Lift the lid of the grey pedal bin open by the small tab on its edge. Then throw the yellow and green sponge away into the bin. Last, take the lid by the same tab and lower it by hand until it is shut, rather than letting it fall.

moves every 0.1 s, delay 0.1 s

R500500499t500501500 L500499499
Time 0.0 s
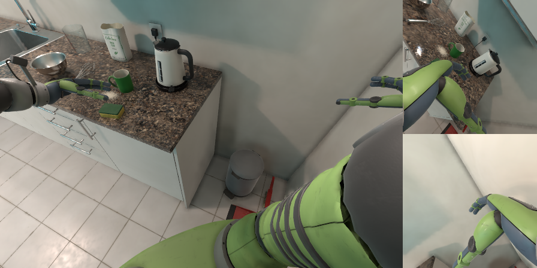C552 R607581350460539583587488547118t515472641i523610644m506610644e532523255 L422594366590537524538464414118t515527641i523390644m506390644e396530243

R499505502498498500500t500506502i500494500m500494500
R497514507495496500500t500511502i500488500m500488500
R494527513490492501500t500511504i500488500m500488500
R491539520486488501500t500512501i500488500m500488500
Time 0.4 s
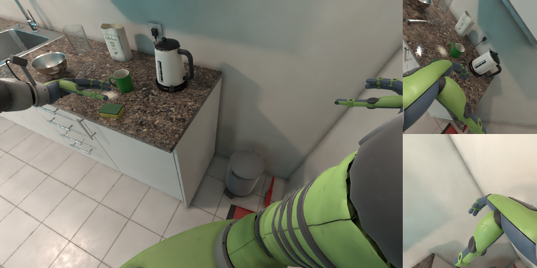C552 R606585352457543580585490551102t515482644i523599644m506599644e534522256 L422594366590537524538464414118t515527641i523390644m506390644e396530243

R488547522483485501500t500509499i500488500m500488500
R486551523482483501500t500505498i500488500m500488500e540496527
R485553521481483501500t500505500i500488500m500488500e540497529
R484553519481483500500t500506501i500488500m500488500e540499530
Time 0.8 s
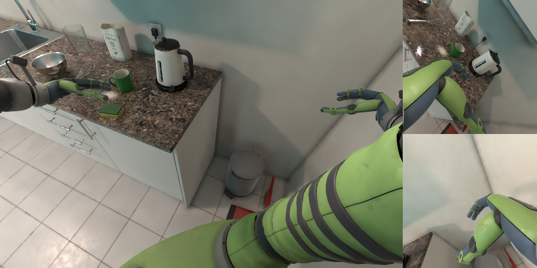C552 R601601359444556561575503566079t515490646i523583644m506584644e547521264 L422594366590537524538464415118t515527641i523390644m506390644e396530243

R483554517482482499500i500494500m500490500
R482553515483481499500t500507499i500495500m500495500
R481554513483481498500t500507501i500497500m500497500
R481554512484481498500t500510502i500497500
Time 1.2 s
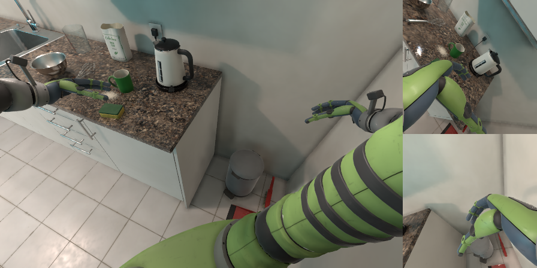C552 R595619363435566536560517578061t515499645i523575644m506575644e561522273 L422594366590537524538464415118t515527641i523390644m506390644e396530243

R481556510484480497500t500503501i500497500m500498500
R482556510485480496500t500510502i499492498m500496499
R481558510486479495500t500503500i500501500m500501500
R482558510488479494500i500503500m500502500
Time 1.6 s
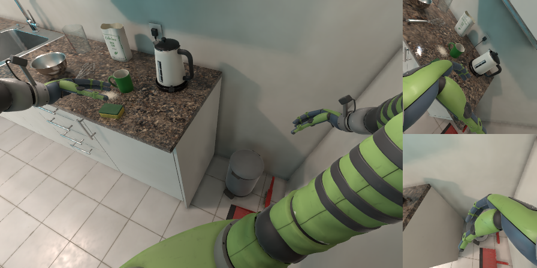C552 R588638365432573509543529586047t515508647i523570643m506572643e575526283 L422594366590537524538464415118t515527641i523390644m506390644e396530243

R482560510489479493500t500499499
R483562511491479491500
R483565513492478490500
R484567516495478489500
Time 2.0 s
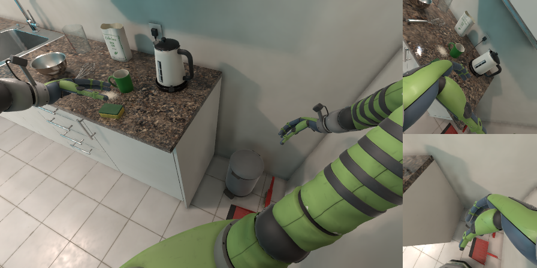C552 R583659367439578485524537590051t515508646i523574643m506574644e589534296 L422594366590537524538464415118t515527641i523390644m506390644e396530243

R484568518497479488500e536540547
R485568520500480487500
R486568521502481486500
R486567523505481486500
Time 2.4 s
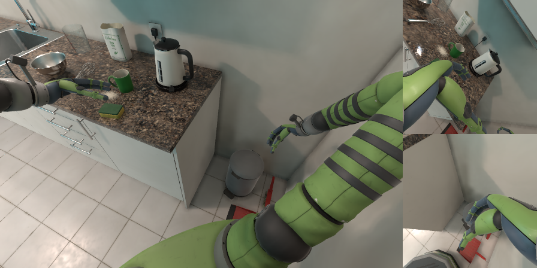C552 R580681372455584470508537593051t515508646i523574643m506574644e600547312 L422594366590537524538464415118t515527641i523390644m506390644e396530243

R486567524506482486500
R486566524508483486500
R486566524510485485500
R487566525512486485500
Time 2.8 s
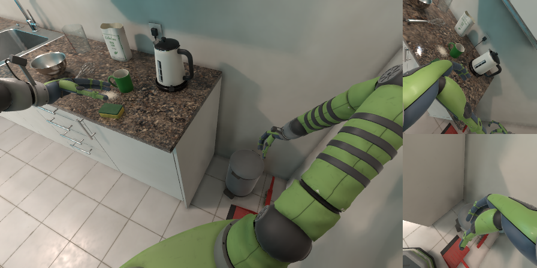C552 R576703380475592470495530595051t515508646i523574643m506574644e605562327 L422594366590537524538464415118t515527641i523390644m506390644e396530243

R487565525515486485500
R487564526516487486500
R487562525518488486500
R488560524519489487500
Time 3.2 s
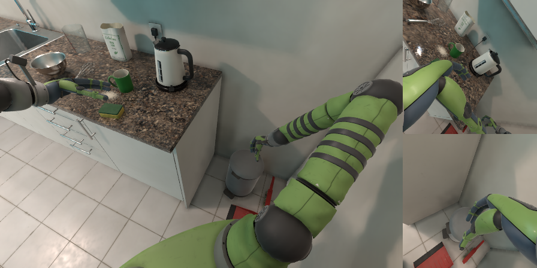C552 R573725389494598483484516597051t515508646i523574643m506574644e609582338 L422594366590537524538464415118t515527641i523390644m506390644e396530243

R489556523521490487500
R489553520522492487500e515576511
R488549517523493488500
R488546513523494489500
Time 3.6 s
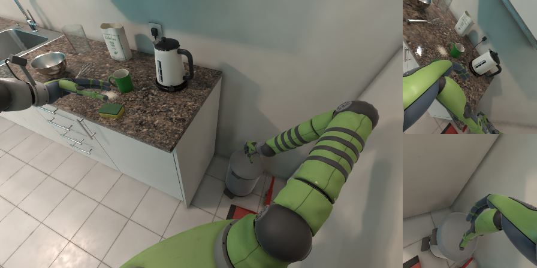C552 R571743398509600505474497597051t515508646i523574643m506574644e613606343 L422594366590537524538464415118t515527641i523390644m506390644e396530243

R488542509524494489500
R488540504524495489500
R487537498524495490500
R484534493524496490500
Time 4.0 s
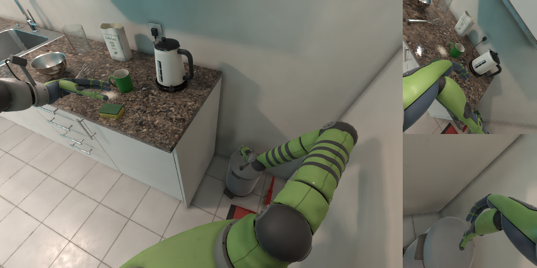C552 R567756402519593531467477591051t515508646i523574643m506574644e614629344 L422594366590537524538464415118t515527641i523390644m506390644e396530243

R482530487524496491500e492571490
R480528481524496491500e489571487
R478524474524496492500e487569484
R475521468525497492500e482569483
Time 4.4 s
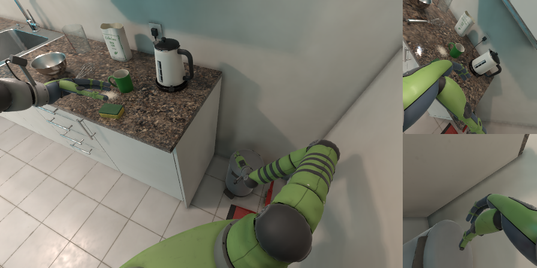C552 R562765398526580555460457581051t515508646i523574643m506574644e611651340 L422594366590537524538464415118t515527641i523390644m506390644e396530243

R471517461525497493500e479568480
R468513454525498494500
R469508454523499496500
R473505459519499497500
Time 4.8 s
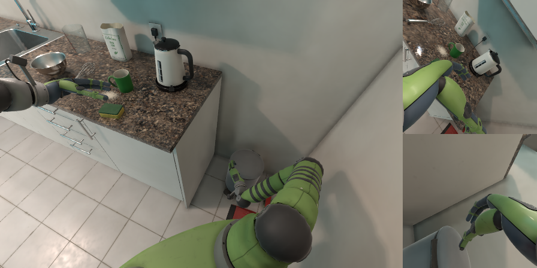C552 R553769386529560574454440566051t515508646i523574643m506574644e604672334 L422594366590537524538464415118t515527641i523390644m506390644e396530243

R481502470513500499500
R490501483508500499500
hold
hold
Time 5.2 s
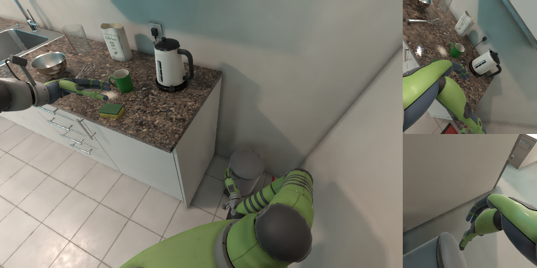C552 R548769379529551581453434558051t515508646i523574643m506574644e600680330 L422594366590537524538464415118t515527641i523390644m506390644e396530243

hold
hold
R499501500 L500502499
R499507500e501508500 L500508499e500508501
R500516500e501517500 L500517499e500517501
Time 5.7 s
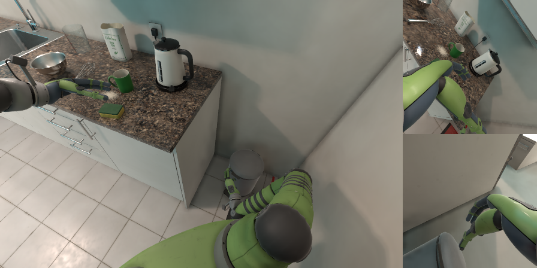C552 R548770379529550581453433558051t515508646i523574643m506574644e599681330 L422594366590537524538464415118t515527641i523390644m506390644e396530243

R500526499e500526499 L500526499e500525501
R500532499e499530499 L500531499e499529502
R500533499e498532499 L500533499e499530502
R500531500e499531500 L500531498e499530501
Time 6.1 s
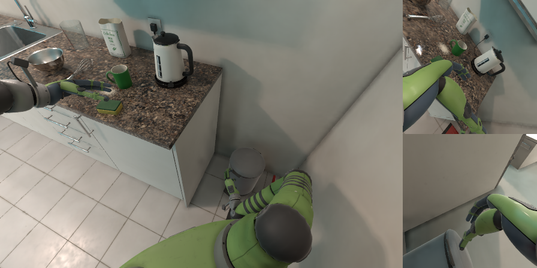C552 R548771379529550581453434558051t515508646i523574643m506574644e599681330 L422595366590537524538464415118t515527641i523390644m506390644e396530244

R500529500e500529500 L500529498e499529500
R500527500e501527500 L500527498e500528500
R500525499e501526501 L500525499e500527500
R500519499e503522502 L500519499e501526498
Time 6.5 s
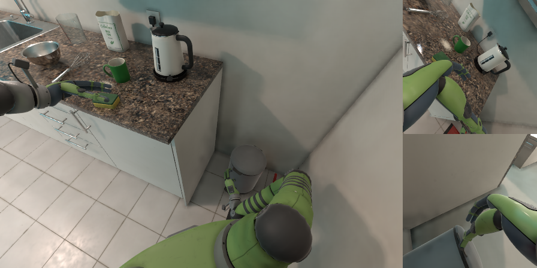C552 R548771379529551581453434558051t515508646i523574643m506574644e599682330 L422596366590537524538464415118t515527641i523390644m506390644e396530244

L500511499
R500504500
hold
hold
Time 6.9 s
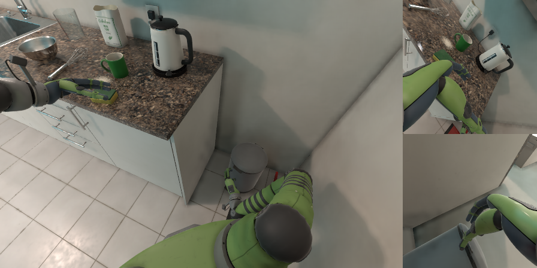C552 R548769379529550581453433558051t515508646i523574643m506574644e600680330 L422594366590537524538464414118t515527641i523390644m506390644e396530243

R504503504
R508506510500499500500
R515509517
R519511522499499500500
R520509522
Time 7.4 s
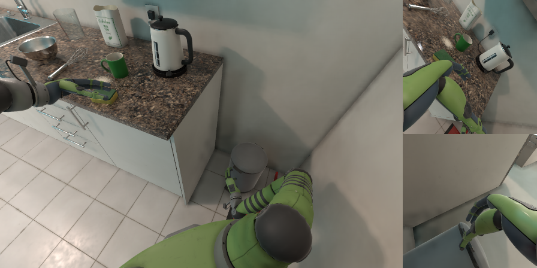C552 R551772383529550581453434558051t515508646i523574643m506574644e600680331 L422594366590537524538464415118t515527641i523390644m506390644e396530243

R519506520t500503500i500498500m500497500
R516502516t500509500i500492500m500492500
R512500512t500501500i500500501m500500501
R507500507t500505501i500497500m500498500
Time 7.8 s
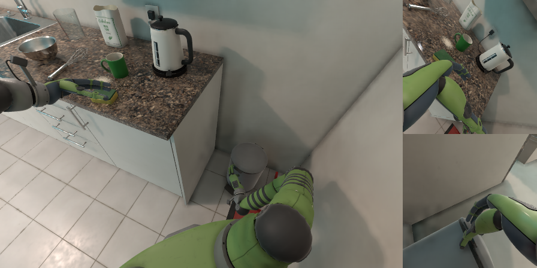C552 R557774389529551581453434558039t516514646i523569644m506569644e601678332 L422594366590537524538464415118t515527641i523390644m506390644e396530243

Rt499503500i500498500m500497500
R501499501i500495500m500494500
R501496500t500503500i501500500m500495500
R501485501499503500500t500501500i500498499m500500499
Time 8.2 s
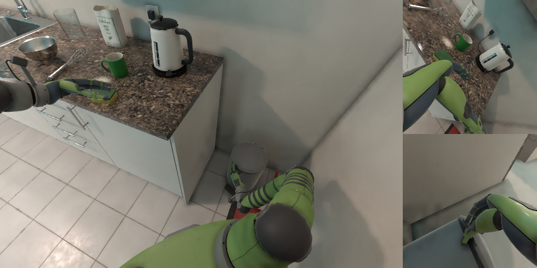C552 R558774391528551581453434558035t515517647i523568644m506566644e601678332 L422594366590537524538464415118t515527641i523390644m506390644e396530243

R502471503498506501500t500504501i500497499m500501499
R503456506497509501500t500505500i499496499m500501499e520471506
R505448509495511501500t500508500i499495499m500498499e523465507
R507443513495512500500t500508500m500497500
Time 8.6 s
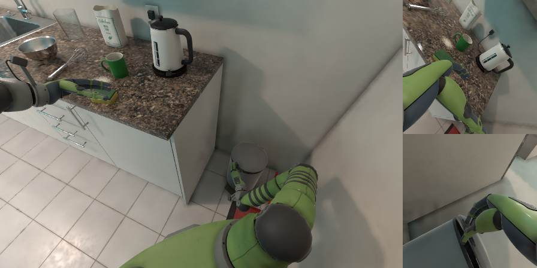C552 R559763392534554577458436564030t516520647i523565643m506565643e606670334 L422594366590537524538464414118t515527641i523390644m506390644e396530243

R509442516494512500500t500509500i500495499m500497500
R512442518494512499500t499509500m500497500 L500499499
R515444520493512499500i500495500
R517446523493512498500t499509500m500498500e516455507
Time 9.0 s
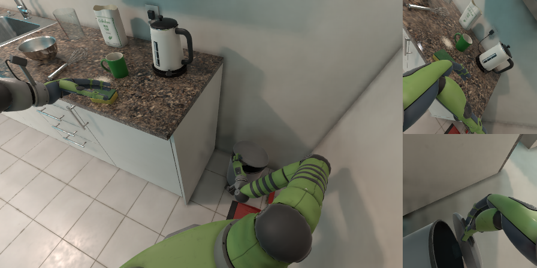C552 R562747395543559569466440572025t516522647i523563643m506562643e612656337 L422594366590537524538464414118t515527641i523390644m506390644e396530243

R519448526492511498500i500495499m500498500e514456505
R522451528492511497500t499507500i500496499
R524453531491510497500
R526456533491510497500t499507500i500496499m500499500
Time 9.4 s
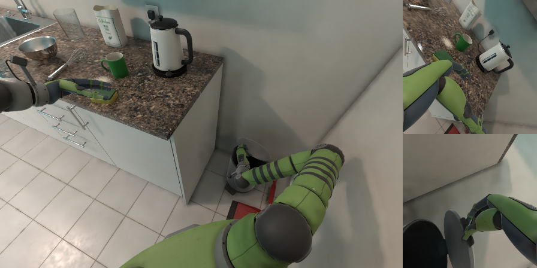C552 R569732403552563558475447581021t515524647i523561643m506560642e616642339 L422594366590537524538464414118t515527641i523390644m506390644e396530243

R528458535490510496500t500508500i500495499m500498500e505452506
R530462537490509496500t500508500e502457505
R532465539490508496500m500498500e501458504
R533470540490508496500t499507500i500497500e499461505
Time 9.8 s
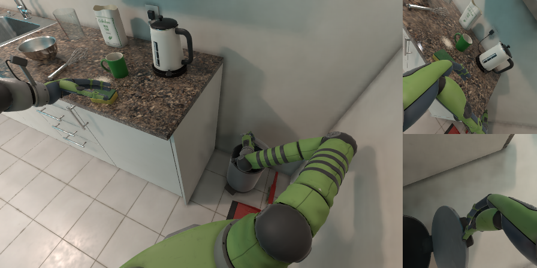C552 R578719413561566544482457588017t516526647i523559643m506558642e618627340 L422594366590537524538464415118t515527641i523390644m506390644e396530243

R534473541489507495500t499505500i500498500e494466507
R535477542489507495500t499504500m500501501e491471509
R535481542489506495500t499502500i500499500e490475509
R534485540489505495500t498501500m500502501e490483509
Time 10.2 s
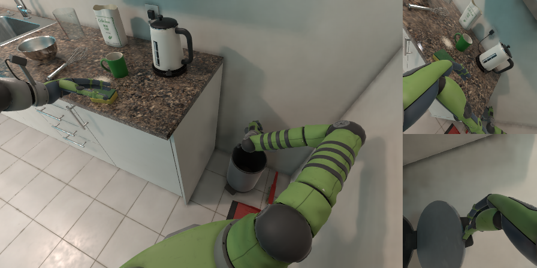C552 R590711426567567531488469594017t516526647i523559643m506557643e616617342 L422593366590537524538464415118t515527641i523390644m506390644e396530243

R532490537490504495500t498503500m500501500
R527493532492503496500t499507500i500497499m500499499
R523495526493502497500t499506500
R517497520495501497500t500502500i500499500m500499500
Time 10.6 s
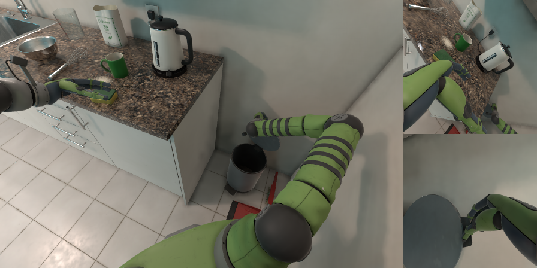C552 R600709437572566520492480598017t516526647i523559643m506558643e612614345 L422594366590537524538464415118t515527641i523390644m506390644e396530243

R513497516496501498500t500499500i500501500m500501501
R509498511497500498500t500498500i500502500m500503501
Rt499497500i500502500m500504500
Rt499497500i500503500m500504500
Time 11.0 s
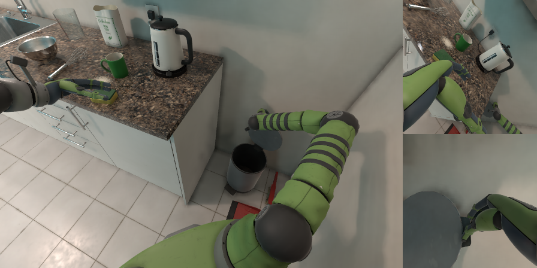C552 R605708442574566516492485599021t516524647i523561644m506559644e610614347 L422594366590537524538464415118t515527641i523390644m506390644e396530243

R501499500t499493500i500506500m500506500
Rt499493500
Ri500502500
hold
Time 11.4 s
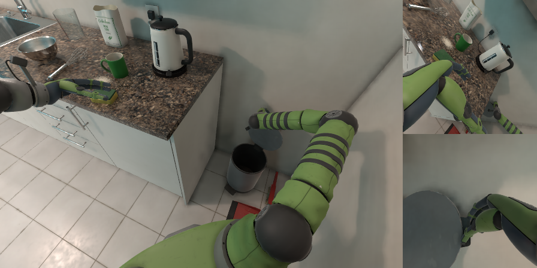C552 R605708443574565516492485599034t515517647i523567644m506566643e610614347 L422594366590537524538464415118t515527641i523390644m506390644e396530243

hold
hold
hold
R500498498
R500497498
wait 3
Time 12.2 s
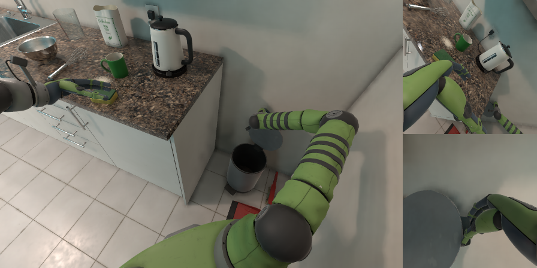C552 R605708442574565516492485599035t515516647i523566644m506566643e610613347 L422594366590537524538464415118t515527641i523390644m506390644e396530243

R499488499e502496498 L495499489500499500500
R498476497i501500500e504487495 L488499479500497500500
R493459491501501500500e504471492 L478499466500495500500
R485448485t500496499i500503500m500503500e503461490 L470499458501492500500
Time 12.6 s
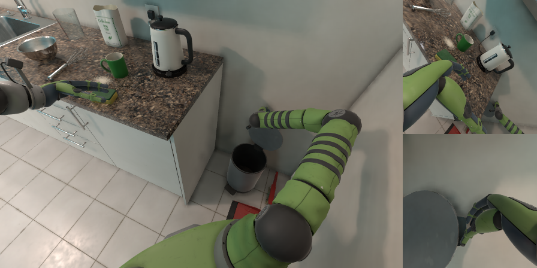C552 R604700441574565516492485599036t515516647i524566644m506566643e611609346 L418594360589537527541464416118t515527641i523390644m506390644e397529238

R476442478501501502500t500491499i500509500m500509500e501452488 L462499456500490500500
R468440474500500504500t500486498i500514500m500514500e499451487 L457499457500489500500
R462441474499501507500t500483498i500516500m500516500e499452485 L453500459500488500500
R457441477499501510500t500482497i500516500m500517500e496453485 L454500461500488500500
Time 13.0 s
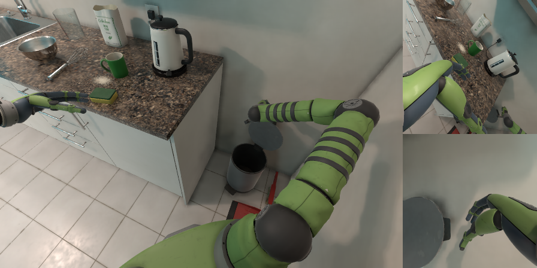C552 R596684435571568516493484598063t515502645i524581644m506581644e612594341 L406594349585537537550465421118t515527641i523390644m506390644e400527225

R455441479499501513500m500511500e495455484 L460500466500489500500
R454441480499501514500e493455483 L469499472500491500500
R454442480499501515500e492457482 L481499482
R454442480499501515500e491459482
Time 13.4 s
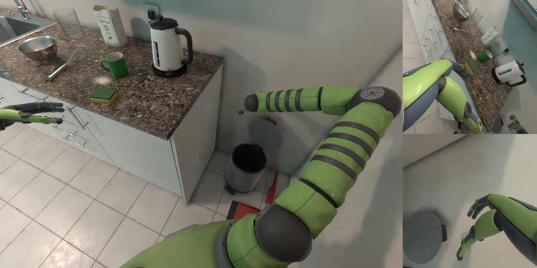C552 R581666428561578515496484599086t515490643i524591644m506591644e610580336 L395594340581536546558465427118t515527641i523390644m506390644e403527217

R454442480499501515500e490461481
R453442480499501515500e490463481
R452443480499501515500e489466482
R452444481499501515500e488469484
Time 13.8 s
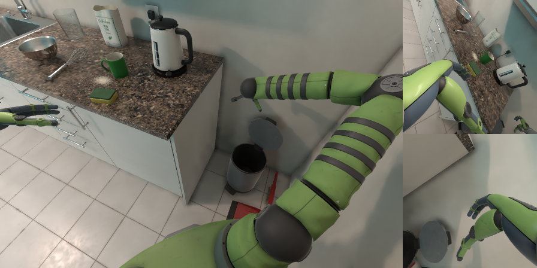C552 R565649422547587514500485599086t515490643i524591644m506591644e607567330 L394594339581537547558465427118t515527641i523390644m506390644e403527216

R451446481499501515500e488473486
R449449482499501515500e487477489
R446452483499501515500e486482494
R443455484499501515500e485486500
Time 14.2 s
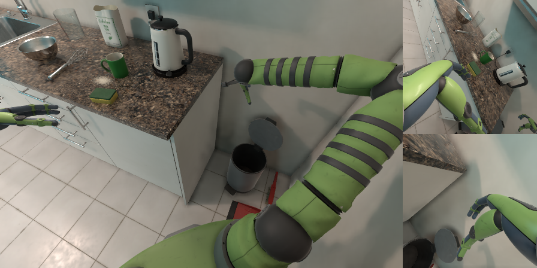C552 R548633416532594513503486599086t515490643i524591644m506591644e603559326 L394594339581537547558465427118t515527641i523390644m506390644e403527216

R440459485499501515500e484491506
R437463486499501515500e482494511
R435468487499501515500e480498516
R434472489500501514500e478501520
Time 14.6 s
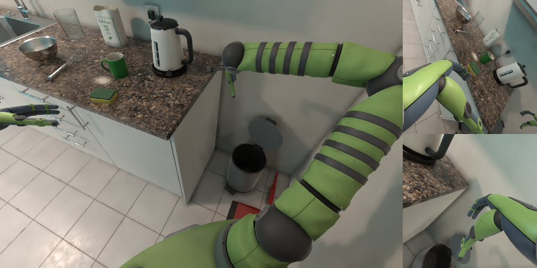C552 R527621412517598511507488599086t515490643i524591644m506591644e598557328 L394594339581537547558465427118t515527641i523390644m506390644e403527216

R432476490500501514500e475503524
R431480491500501514500e472505526
R429485492499501514500e469508529
R429490493499501514500e466510530
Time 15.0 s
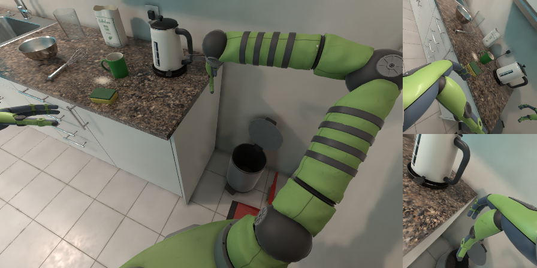C552 R504614409502599511510489599086t515490643i524591644m506591644e589558336 L394594339580537547558465427118t515527641i523390644m506390644e403527216

R427493495499500513500e463512532
R427496496500500513500e460513531
R427498496500501512500e457514530
R427499496500501512500e455515528
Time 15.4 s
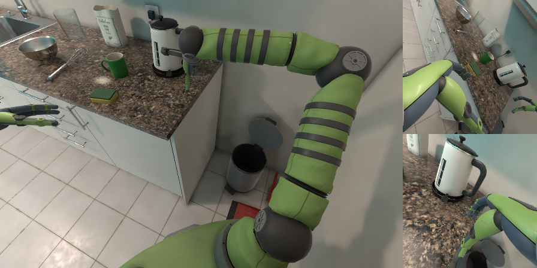C552 R480613408488599510512492599086t515490643i524591644m506591644e577562346 L394594339580537547558465427118t515527641i523390644m506390644e403527216

R427500496500501512500e454516526
R427500497500501513500e453517524
R427500497500501513500e451517522
R428500497500501513500e450517519
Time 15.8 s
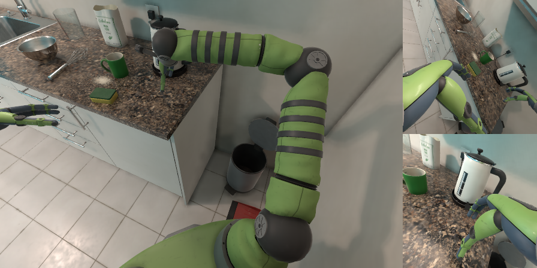C552 R456613407474596509514494599086t515490643i524591644m506591644e561567354 L394594339580537547558465427118t515527641i523390644m506390644e403527216

R427500497500500512500e449518516
R428501497500500512500e447518513
R427501497500500513500e447518510
R427501497500501513500e446519507 L500499499
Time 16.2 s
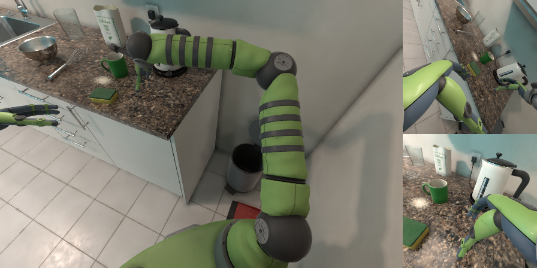C552 R432613407462592509515497599086t515490643i524591644m506591644e545573359 L394594339581537547558465427118t515527641i523390644m506390644e403527216

R427501497500501513500e444520505
R429501496500501512500e444520502
R439500497500501511500
R452500497500501509500
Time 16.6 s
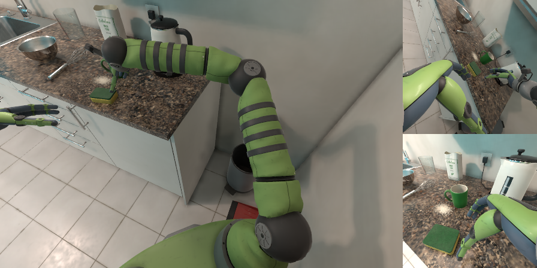C552 R408613406451587508516500599086t515490643i524591644m506591644e527579360 L394594339581537547558465427118t515527641i523390644m506390644e403527216

R471499498
hold
hold
hold
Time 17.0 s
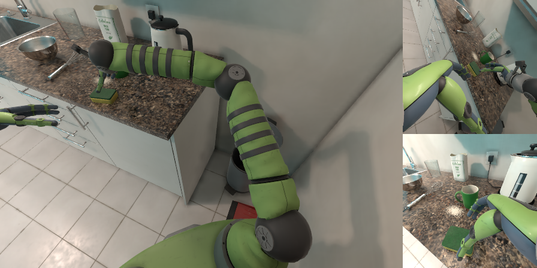C552 R401613405447584509517500599086t515490643i524591644m506591644e521580359 L394594339581536547558465427118t515527641i523390644m506390644e403527216

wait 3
L502499499
R502499500 L502498499
hold
L502498499
hold
hold
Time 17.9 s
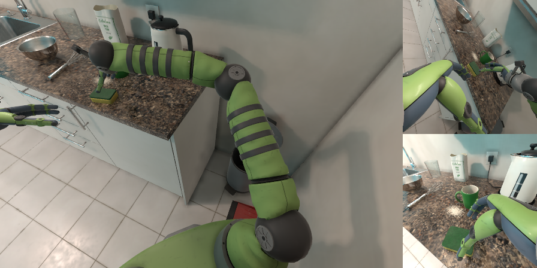C552 R401613406446584509517500599086t515490643i524591644m506591644e521580359 L394594339581536547558465427118t515527641i523390644m506390644e404527216

R497505499
R492512499501499500500
R487521499
R484526499501498501500t500502500i500498500m500497500
R486528499t500503501m500499500
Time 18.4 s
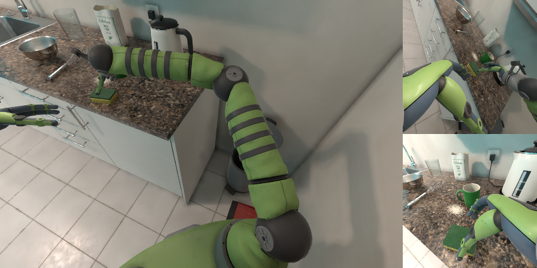C552 R398618405446584509516500599086t515490643i524591644m506591644e519583359 L394594339581536547558465427118t515527641i523390644m506390644e404527216

R491528500t500506502i499495500m500498500
R495523500t500501500i500499500e495515504
R498518500500500500500t500503501i500498500m500498500
R500511499t500499499i500501500m500499500
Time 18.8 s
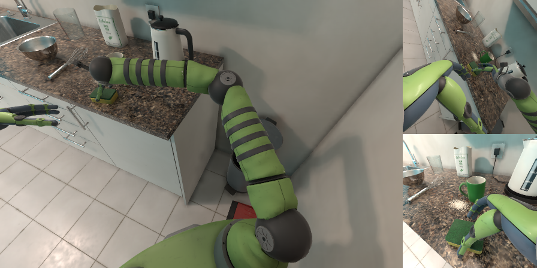C552 R394627406446584508515500599079t515494644i523588644m506589644e517587360 L394594339581536547558465427118t515527641i523390644m506390644e404527216

R501505499
Rt500498499
Rt500502500i500497500m500497500
Rt500508502i500491500m500492500
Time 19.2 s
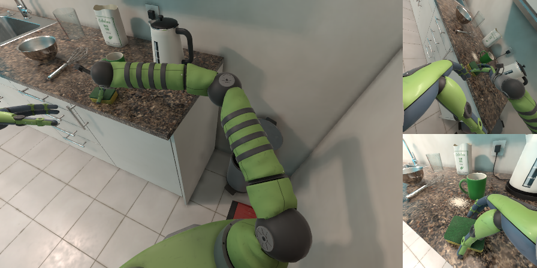C552 R394628405446584508515500599080t515493644i523588644m506588644e517588361 L394593339581536547558465427118t515527641i523390644m506390644e404527216

R501499500t500512502i500488500m500488500
Rt500512502i500488500m500488500
Rt499512501i500489500m500488500
Rt499500500i500495500m500495500
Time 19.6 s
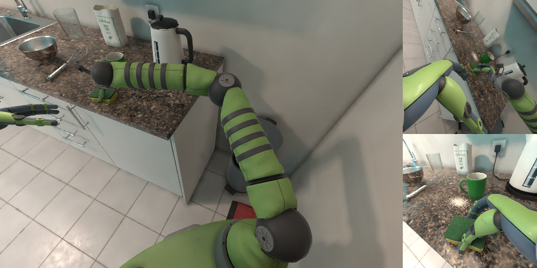C552 R394628406446584508515500599057t516503645i523576644m506576644e517588361 L394593339581536547558465427118t515527641i523390644m506390644e404527216

Ri500494500m500494500
Rt500504501i500497499m500498499
Rt500511502i499495499m500497499
Rt500515502i499494498m500496498
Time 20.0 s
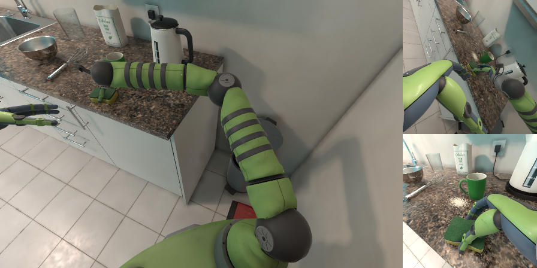C552 R394628406446584508515500599054t515503645i523572644m506573644e517588361 L394593339581536547558465427118t515527641i523390644m506390644e404527216

hold
hold
Rt500509501i500494499m500496499
Rt500509501
Rt500509501m500495499
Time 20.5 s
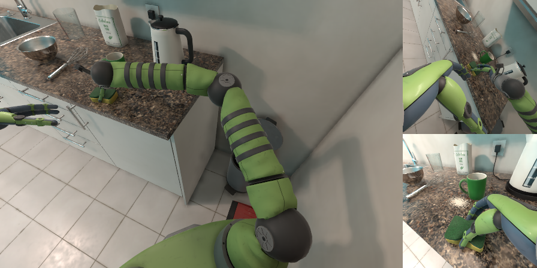C552 R394628406446584508515500599044t516511646i523568643m506571643e517588361 L394593339581536547558465427118t515527641i523390644m506390644e404527216

Rt500509501i499495499
Rt500509501i499495499
Ri499495499m500496499
Rt500509501i500495499
Rm500496499
R501498499
R501491499
R502482499t499507501
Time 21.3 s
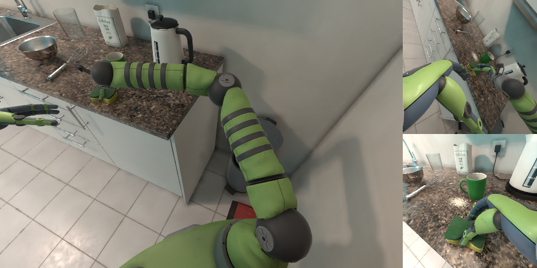C552 R394628405446584508515500599041t516512646i523567643m507569643e517588361 L394593339581536547558465427118t515527641i523390644m506390644e404527216

R509470500
R518462500t500506501i499497500
R536465502e533482502
R551473503t501505501e549484505
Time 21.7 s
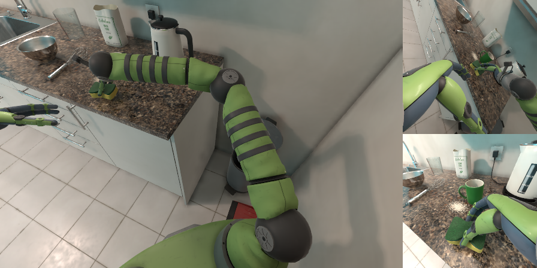C552 R399618406446584509515499599041t514512647i523567644m507569643e521582360 L394593339581536547558465427118t515527641i523390644m506390644e404527216

R563482504i500497499e561485506
R568485503e566485503
R569487503t500508501i500496499e567486499
R568488503t500510501i500495499e565487496
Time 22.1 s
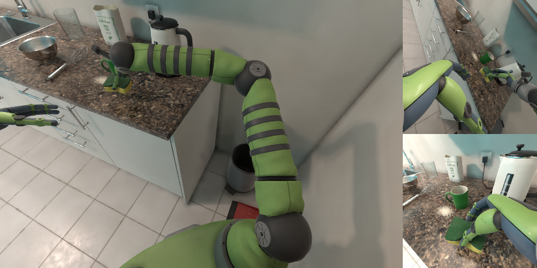C552 R419613407446583509515499599042t515511647i523567644m507569643e541578361 L394594339581536547558465427118t515527641i523390644m506390644e403527216

R559489502m499496499e555489494
R547491501
R529494501t501507501
R515497500t501506500i499497499
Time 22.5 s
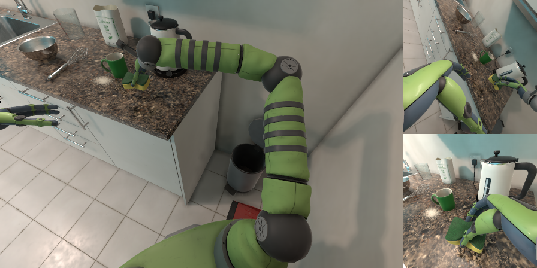C552 R435610408446584509515499599040t514513647i523566644m506569643e556575359 L394594339581537547558465427118t515527641i523390644m506390644e403527216

Rt501505500
Rt500504501i500498500m500497500
Rt500504501
Rt500504501i500498500
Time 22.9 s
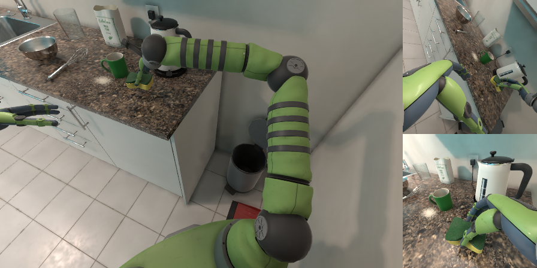C552 R437610408446584508515500599043t515511647i523567644m506569644e558574359 L394594339581537547558465427118t515527641i523390644m506390644e403527216

R503499499t500506501
R513498500499499497500t501507501i499496499
R527498500498499494500t501508501m500496499
R545498501497499491500e528492490
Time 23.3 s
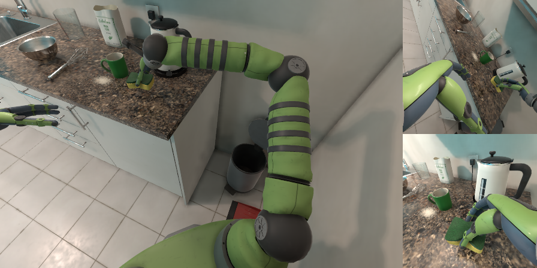C552 R441610408449586507514500599042t515511647i523567644m506569644e560573358 L394594339581536547558465427118t515527641i523390644m506390644e403527216

R560498501497499488500e537490486
R569498501496498486500e541489483
R573498500496498485500e541487480
R573498501495498484500t500506501e539488479
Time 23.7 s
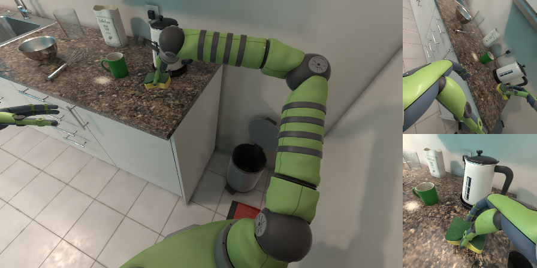C552 R463610409462592503513502599042t515511647i523567644m506569644e572570353 L394594339581536547558465427118t515527641i523390644m506390644e403527216

R573498500495498484500i500497499e537488478
R573498501495498484500e535489477
R574500501496498485500t500506500e534490476
R573502501496498485500t500507501i500496499e532491476
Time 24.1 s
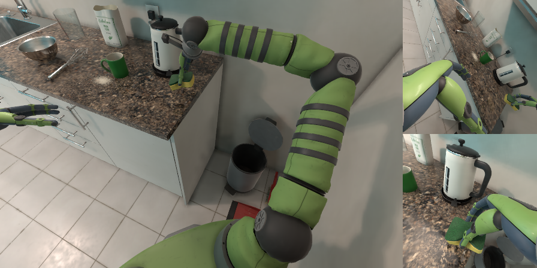C552 R485610409476597498511505599042t515511647i523567644m506569644e584566346 L394594339581536547558465427118t515527641i523390644m506390644e403527216

R573505501496498484500e531493476
R571511500496498484500t501507501e529495477
R570517500497498485500t501506500i500497499e528497478
R568525500498498485500e528500479
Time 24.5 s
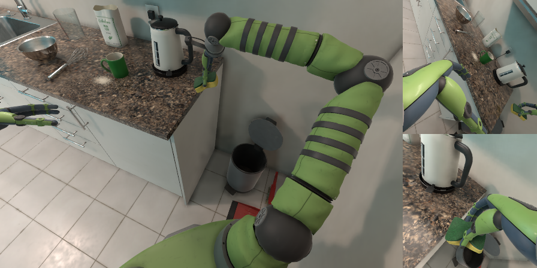C552 R509613409493600494510507599042t515511646i523567644m506569644e594564338 L394593339581536547558465427118t515527641i523390644m506390644e403527216

R565531500498498486500t500506501
R560540501499498487500t500504501m500497499
R555547500500499488500t500503501i499498500
R549554500501499489500e522512491
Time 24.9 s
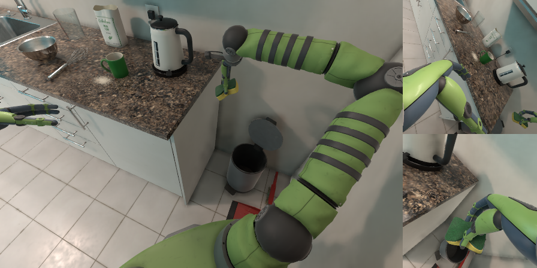C552 R529625410508599493509506599043t515510646i523567644m506569644e602565332 L394593339581537547558465427118t515527641i523390644m506390644e403527216

R544559500501499490500t501507501i500497499e520517496
R538564500502498492500t501510501i500495498m500496498e519522500
R532567500502498493500t501511501i500494498m500495498e516524503
R528569499503499494500e515527506
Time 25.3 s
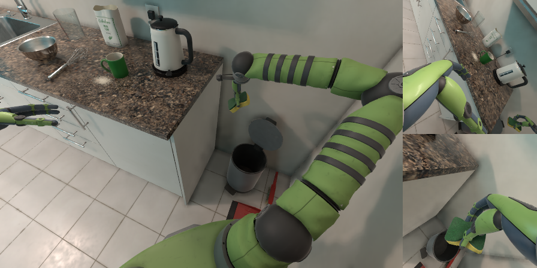C552 R543645411518598495508504600041t515511646i523566643m506568644e608571331 L394594339581537547558465427118t515527641i523390644m506390644e403527216

R525570499503499494500t500508501i499496499m500496499e514531509
R524571499504499495500t500505501i499498500m500497500e513535511
R522571499504498495500t500504501e513539511
R523572499504498495500t500503500i500499500m500498499e512542511
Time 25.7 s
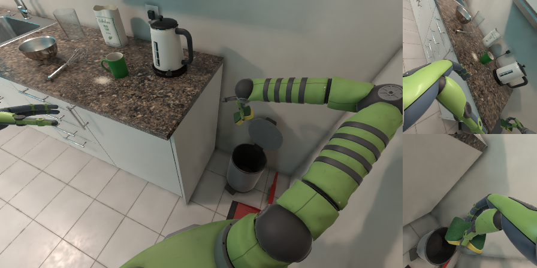C552 R552671411524597499506499600042t515511646i523567644m506569645e613581335 L394594339581537547558465427118t515527641i523390644m506390644e403527216

R523572499504498495500e511545511
R523572499503499495500m500497499e510548511
R523571499503499495500t500506501i500497499e510549509
R523571499504499495500e508551508
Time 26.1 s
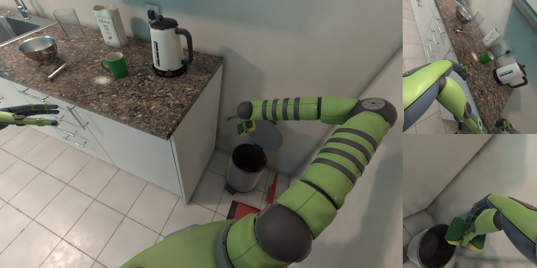C552 R559691411529596502505496600043t515510646i523568644m506570644e616596338 L394593339580537547558465427118t515527641i523390644m506390644e403527216

R523571499504499495500e507553506
R523572499504498495500e505553505
R523572499504498495500e504554503
R523571500504498495500e502554501
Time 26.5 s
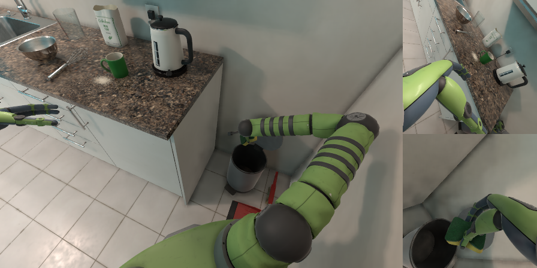C552 R567714412534594506503492600043t514510646i523567644m506569644e618613340 L394594339580537547558465427118t515527641i523390644m506390644e403527216

R522571500504499495500e500556500
R520569500503499495500e498555499
R518568500503499496500e496553498
R516566501502499497500e494549498
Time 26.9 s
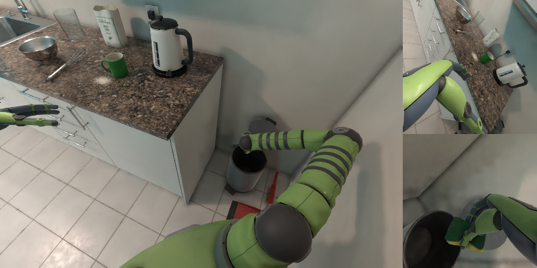C552 R574737412539592510502489599043t514510646i523567644m506569644e618631340 L394594339581537547558465427118t515527641i523390644m506390644e403527216

R514564502502499498500e491548498
R511561504e488546499
R509559504e487544498
R507558505e484544498
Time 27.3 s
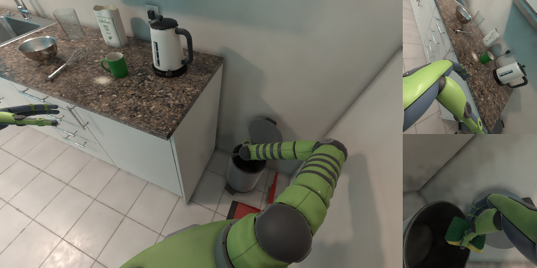C552 R578758414541591511501488599043t514510646i523567644m506569644e614645340 L394594339581537547558465427118t515527641i523390644m506390644e403527216

R507556505e482542499
R506548504e483536499
R504538503e486529498
R502523501t501501500i500502500m500501499
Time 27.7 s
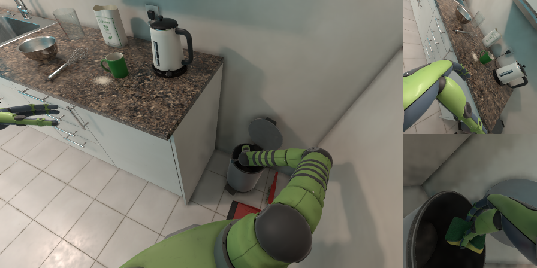C552 R580775415541591511501487599043t514510646i523567644m506570644e609657339 L394594339581537547558465427118t515527641i523390644m506390644e403527216

R501511501t501493499i500511500m500509499
Rt500488498i500516500m500514499
Rt500488498i500513499m500511499
Rt500491498i500508499m500508499
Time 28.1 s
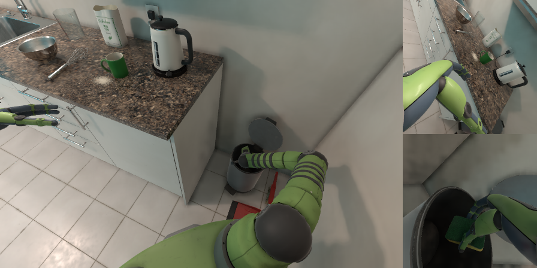C552 R580777416541591511501487599069t515500645i523583644m506583644e608660339 L394594339581537547558465427118t515527641i523390644m506390644e403527216

Rt500496499i500502500m500502500
Rt500499500
hold
Rt500501500i500499500m500499500
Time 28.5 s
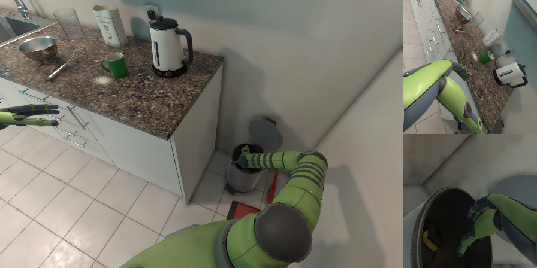C552 R580777416541591511501487599074t515496644i523585644m506586644e608660339 L394594339581537547558465427118t515527641i523390644m506390644e403527216

hold
hold
hold
Rt500499500
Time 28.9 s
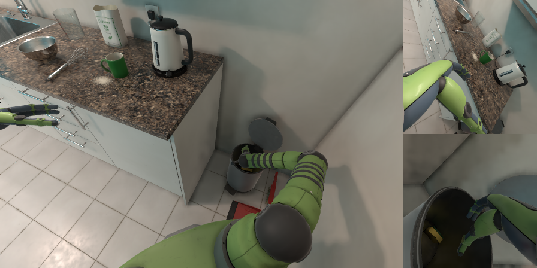C552 R580777416541591511501487599072t515498644i523585644m506585643e608660339 L394594339581537547558465427118t515527641i523390644m506390644e403527216

hold
hold
R499499500
hold
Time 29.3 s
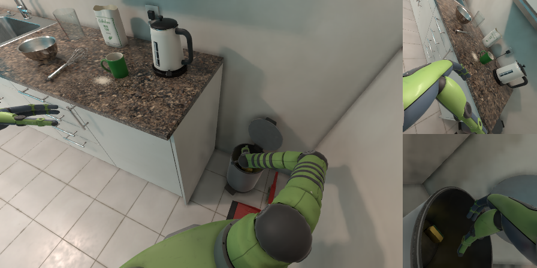C552 R580777416541591511501487599073t515497644i523585644m506585643e608660339 L394594339581537547558465427118t515527641i523390644m506390644e403527216

hold
R499486499501500498500t500505501i500494500m500495500
R499472499501500496500t500511501i500489500m500489500
R498454499501500494500t500511501i500488500m500488500e510470506
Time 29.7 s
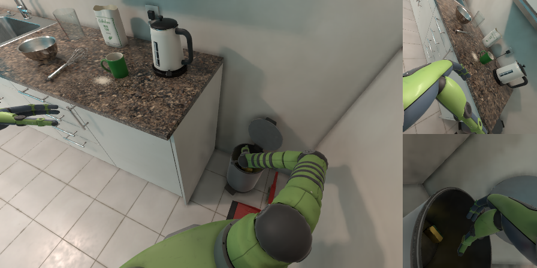C552 R580774415542590512500487599062t515502645i523579644m506580644e608658340 L394594339581537547558465427118t515527641i523390644m506390644e403527216

R499440500501500493500t500512501i500489500m500489500e512462507
R500432502500500492500t500503501i500497500m500499500e512455508
R502429504500499491500t500501500i500499500m500499500e509450510
R505429507500499490500t500502500i500499500m500499500e506449510
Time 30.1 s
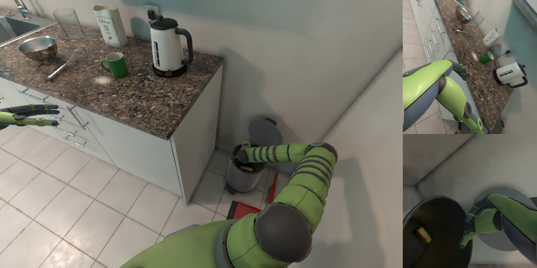C552 R580754416549586513499486599045t515511647i523570644m506572644e612644342 L394594339581537547558465427118t515527641i523390644m506390644e403527216

R508429510500500489500t500506500i499496499m500497499e504448509
R512430513500500489500t499500500i500499500m499500500e501451508
R514431516500500489500t500503501i500497500m500498500e501450506
R516432518501500489500t500499500i500500501e499451505
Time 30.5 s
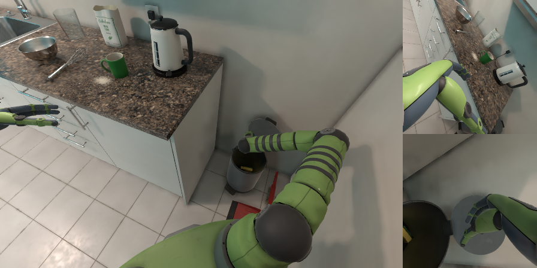C552 R584732420559580514497486599040t515514647i523568644m506570643e613628344 L394594339581537547558465427118t515527641i523390644m506390644e403527216

R517433519501500488500e497452504
R518433521501499488500e495452503
R519435521500499488500e495455501
R522441524500500489500
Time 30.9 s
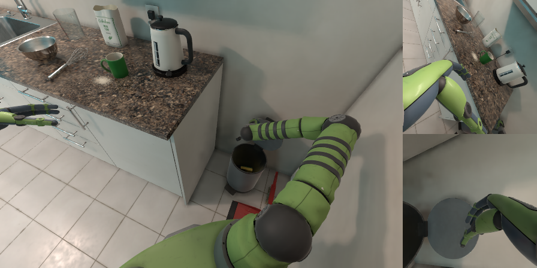C552 R590710427568571515494485599039t515514647i523568644m506568643e613613345 L394593339581537547558465427118t515527641i523390644m506390644e403527216

R524449527500500491500
R529467531500500493500
R531483532e498495501
R529496529e500505501
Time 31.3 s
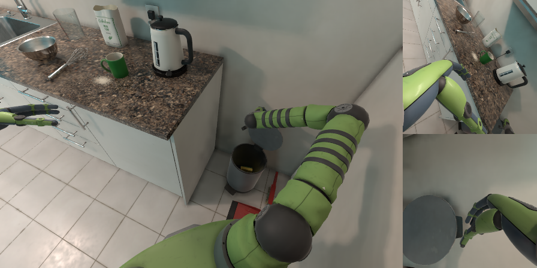C552 R599698436574565515493486599039t515514647i523568644m506568643e611604345 L394594339581537547558465427118t515527641i523390644m506390644e403527216

R523501523e501509501
R514501514
R507501507
hold
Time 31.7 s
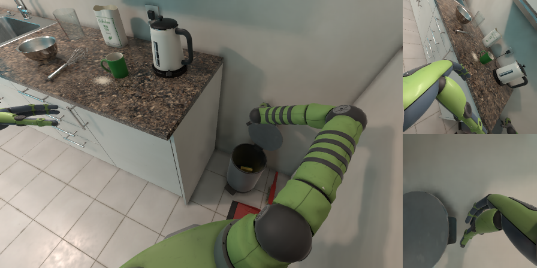C552 R605698442575565515493486599039t515514647i523568644m506568643e611607346 L394594339581537547558465427118t515527641i523390644m506390644e403527216

hold
R500499499501500500500
hold
hold
hold
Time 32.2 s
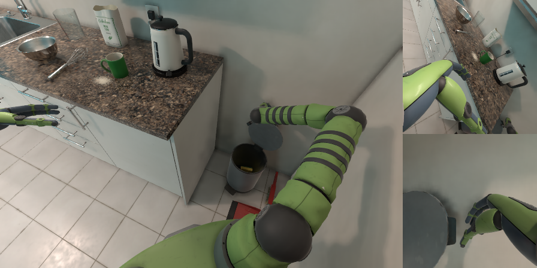C552 R605698443575565515492486599039t515514647i523568644m506568643e611607346 L394594339581537547558465427118t515527641i523390644m506390644e403527216

hold
R500503500
R501508500
R501515501
R502519501t500502500i500496500m500498501
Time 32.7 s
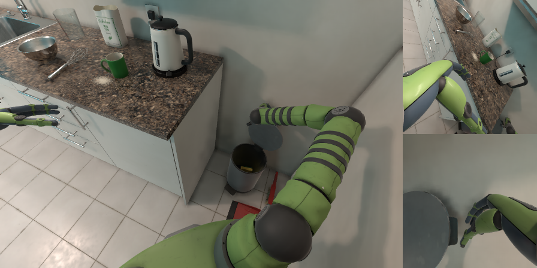C552 R606701443575565515493486599039t515514647i523568644m506568643e611609346 L394594339581537547558465427118t515527641i523390644m506390644e403527216

R502521501499501500500t500508500i500494499m500492500
R502519500t500511500i500494500m500489500
R501512500t500505500i500495500m500495500e500513501
R500506498500500501500t500505500i500495500m500496500e502507499
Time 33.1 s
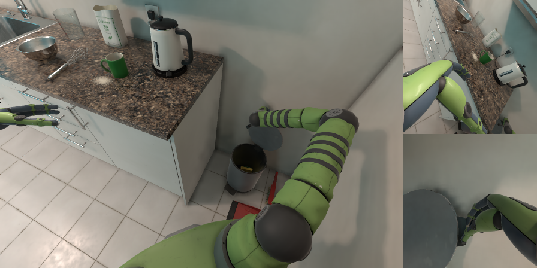C552 R606707443575565514493487599022t515522647i523561644m506559644e610613348 L394594339581537547558465427118t515527641i523390644m506390644e403527216

Rt500502500i500499499m500500499
Rt500506500i500498498m500499499
R498499497501500500500t500507500i500497498m500499499
R495499495502499501500t500508500i499495499m500497500
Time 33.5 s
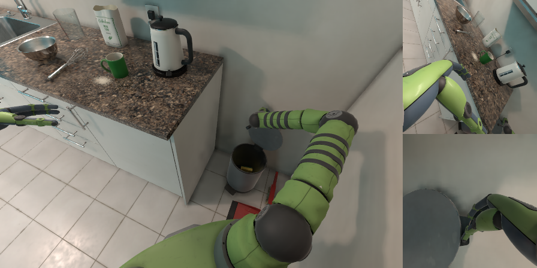C552 R606708443574565514494486599018t515525646i523559643m506558643e610614347 L394594339581537547558465427118t515527641i523390644m506390644e403527216

R487498485505498502500t500508500
R478498475507497503500i499494499e510499491
R470500466510497504500m500498500e511503490
R465503461511496505500t501505500i500495499m500499500e513507489 Le500500500
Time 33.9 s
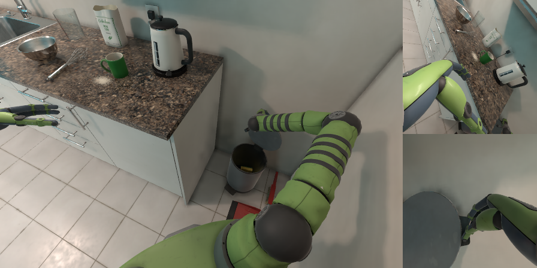C552 R600707437572566520492480598016t514526646i523559644m506555643e613613345 L394593339581537547558465427118t515527641i523390644m506390644e403527216

R464507458511495505500t501504500i500496499e513512489
R463511458511494505500t501502500i500497499m500501500e511517491 Le499498501
R464516458511494505500i500498499e508522494
R464520459511493505500t500501500e506529494
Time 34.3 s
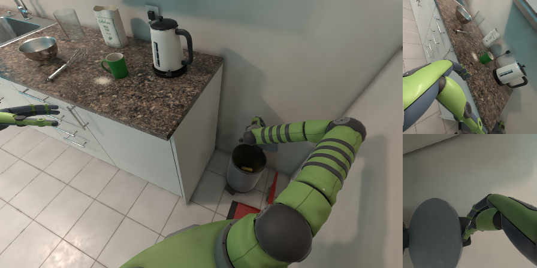C552 R589711425567567532488468594016t515526646i523559644m506555643e616618342 L394594339581537547558465427118t515527641i523390644m506390644e403527216

R465523459511493505500i500499500e504533495
R467526461510492504500t499500500i500501500e502538495
R468530462510492504500t500499500i500502500m500501500
R470534464510491503500t500498500i500502500m500502500
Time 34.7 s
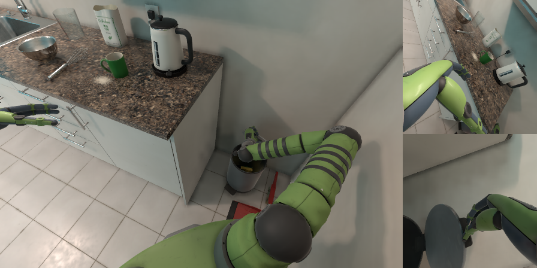C552 R578719413561566545483456588018t515525646i523560644m506555643e617629341 L394593339581537547558465427118t515527641i523390644m506390644e403527216

R472537465509491503500
R474539467509490503500t499497500i500502500m500502500e493544496
R476542470508490502500t499496500i500503500m500502500e492546494
R478544472508490502500
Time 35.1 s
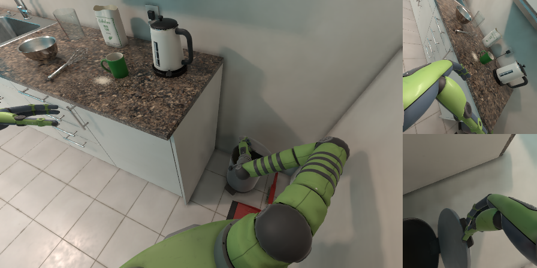C552 R569731403553563557475447581024t515522647i523563644m506558643e615643339 L394594339581537547558465427118t515527641i523390644m506390644e403527216

R480547474508489502500
R482548477508489502500t500496500i500502500m500504500
R485551479507488501500
R487551482506488501500t500497500m500503501e483542491
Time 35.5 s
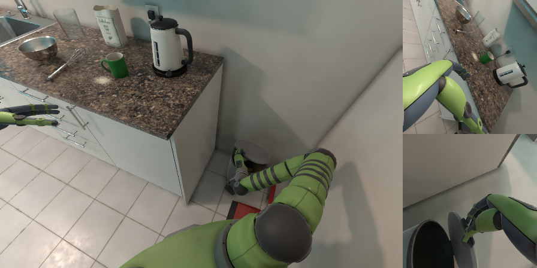C552 R562746396545558568467440573031t515518647i523565644m506562643e611657338 L394594339581537547558465427118t515527641i523390644m506390644e403527216

R490551484506489500500i500498500
R491549486505489500500
R494544489504490500500t500503500i500497499m500499500
R496538492503491500500t500504500
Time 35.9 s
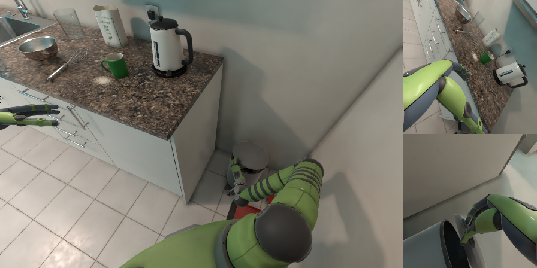C552 R559762392536554577459435564032t516516647i523564644m506562644e605670335 L394594339581537547558465427118t515527641i523390644m506390644e403527216

R498531495503493499500
R498524496502494499500t499504500i500497499
R499518497t498503500
R499512498500497500500
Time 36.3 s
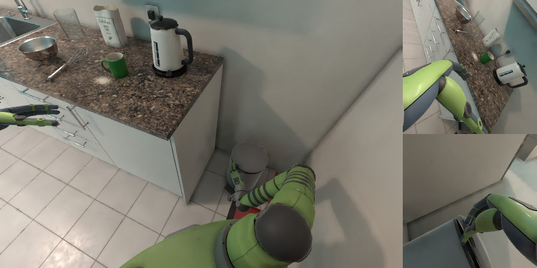C552 R558772391530551581454434559030t516518647i523564644m506562644e601676333 L394594339581537547558465427118t515527641i523390644m506390644e403527216

R500507498500498500500t498501500i500498499
R500503499
Ri500499500
Rt499501500
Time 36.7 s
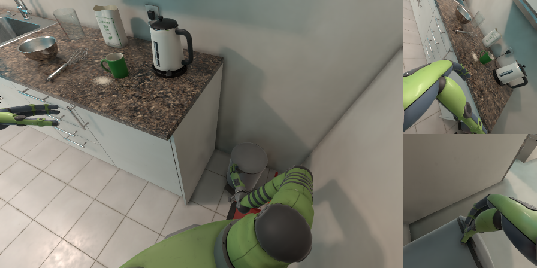C552 R558773391529551581453434558030t516518647i523565644m506562644e600678333 L394594339581537547558465427118t515527641i523390644m506390644e403527216

Ri500498500
hold
Rt499500500i500499500m500501500
Rt499496500i501503500m500505500
Rt499492500i501507500m500509500
Rt499492500i500507500m500509500
Rt500495499i500505500
hold
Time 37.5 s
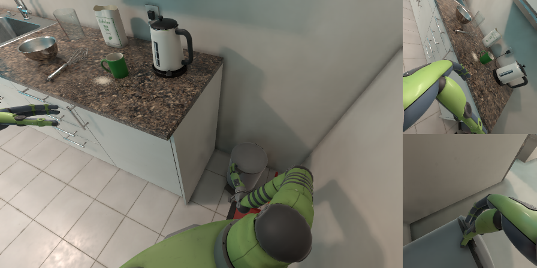C552 R558774391529551581453434558046t515510647i523572644m506571644e600678333 L394594339581537547558465427118t515527641i523390644m506390644e403527216

hold
Rt500499500
hold
R500500500
R496500496
R489500489
R482497481
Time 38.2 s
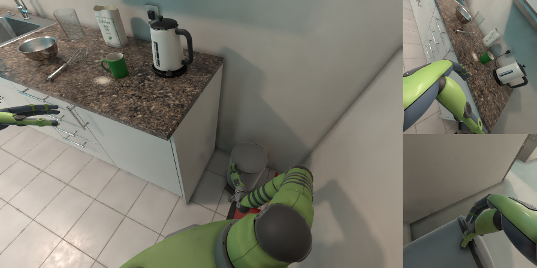C552 R557774391529551581453434559049t515509646i523573644m506572644e600678333 L394594339581537547558465427118t515527641i523390644m506390644e403527216

R476492475499500500500e499506496
R476480475497501502500
R479464479495501504500
R484448484494500506500
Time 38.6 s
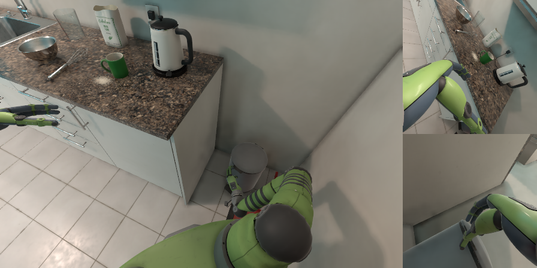C552 R550770383529553580454435560049t515509646i523573644m506572644e601677332 L394594339581537547558465427118t515527641i523390644m506390644e403527216

R488439487493500508500
R491440490493500508500
R493448492494500506500
R494463495496500504500
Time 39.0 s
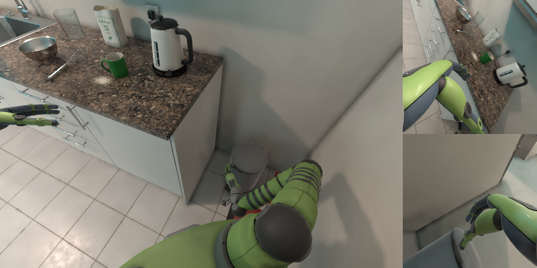C552 R546753379525561575460436565049t515509646i523573644m506572644e608664336 L394594339581537547558465427118t515527641i523390644m506390644e403527216

R496479497
R498490499
hold
hold
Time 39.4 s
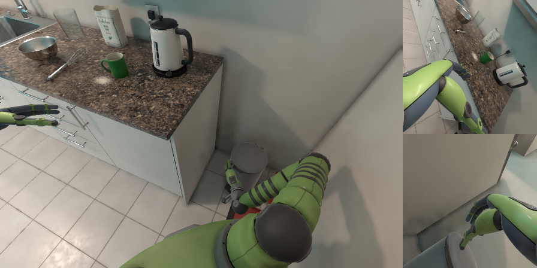C552 R544746378523564573461437567049t515509646i523573644m506572644e610660337 L394594339581537547558465427118t515527641i523390644m506390644e403527216

hold
hold
hold
hold
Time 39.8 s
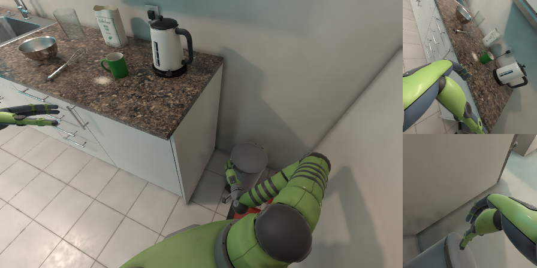C552 R545746378523564573461437567049t515509646i523573644m506572644e610660337 L394594339581537547558465427118t515527641i523390644m506390644e403527216

hold
hold
hold
hold
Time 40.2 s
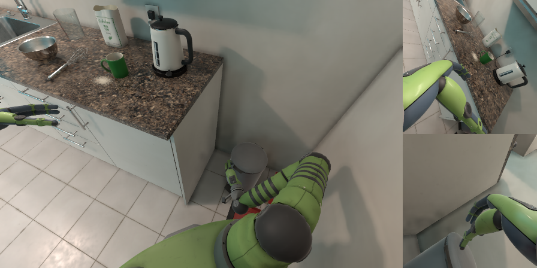C552 R545746378523564573461437567049t515509646i523573644m506572644e610660337 L394594339581537547558465427118t515527641i523390644m506390644e403527216

done
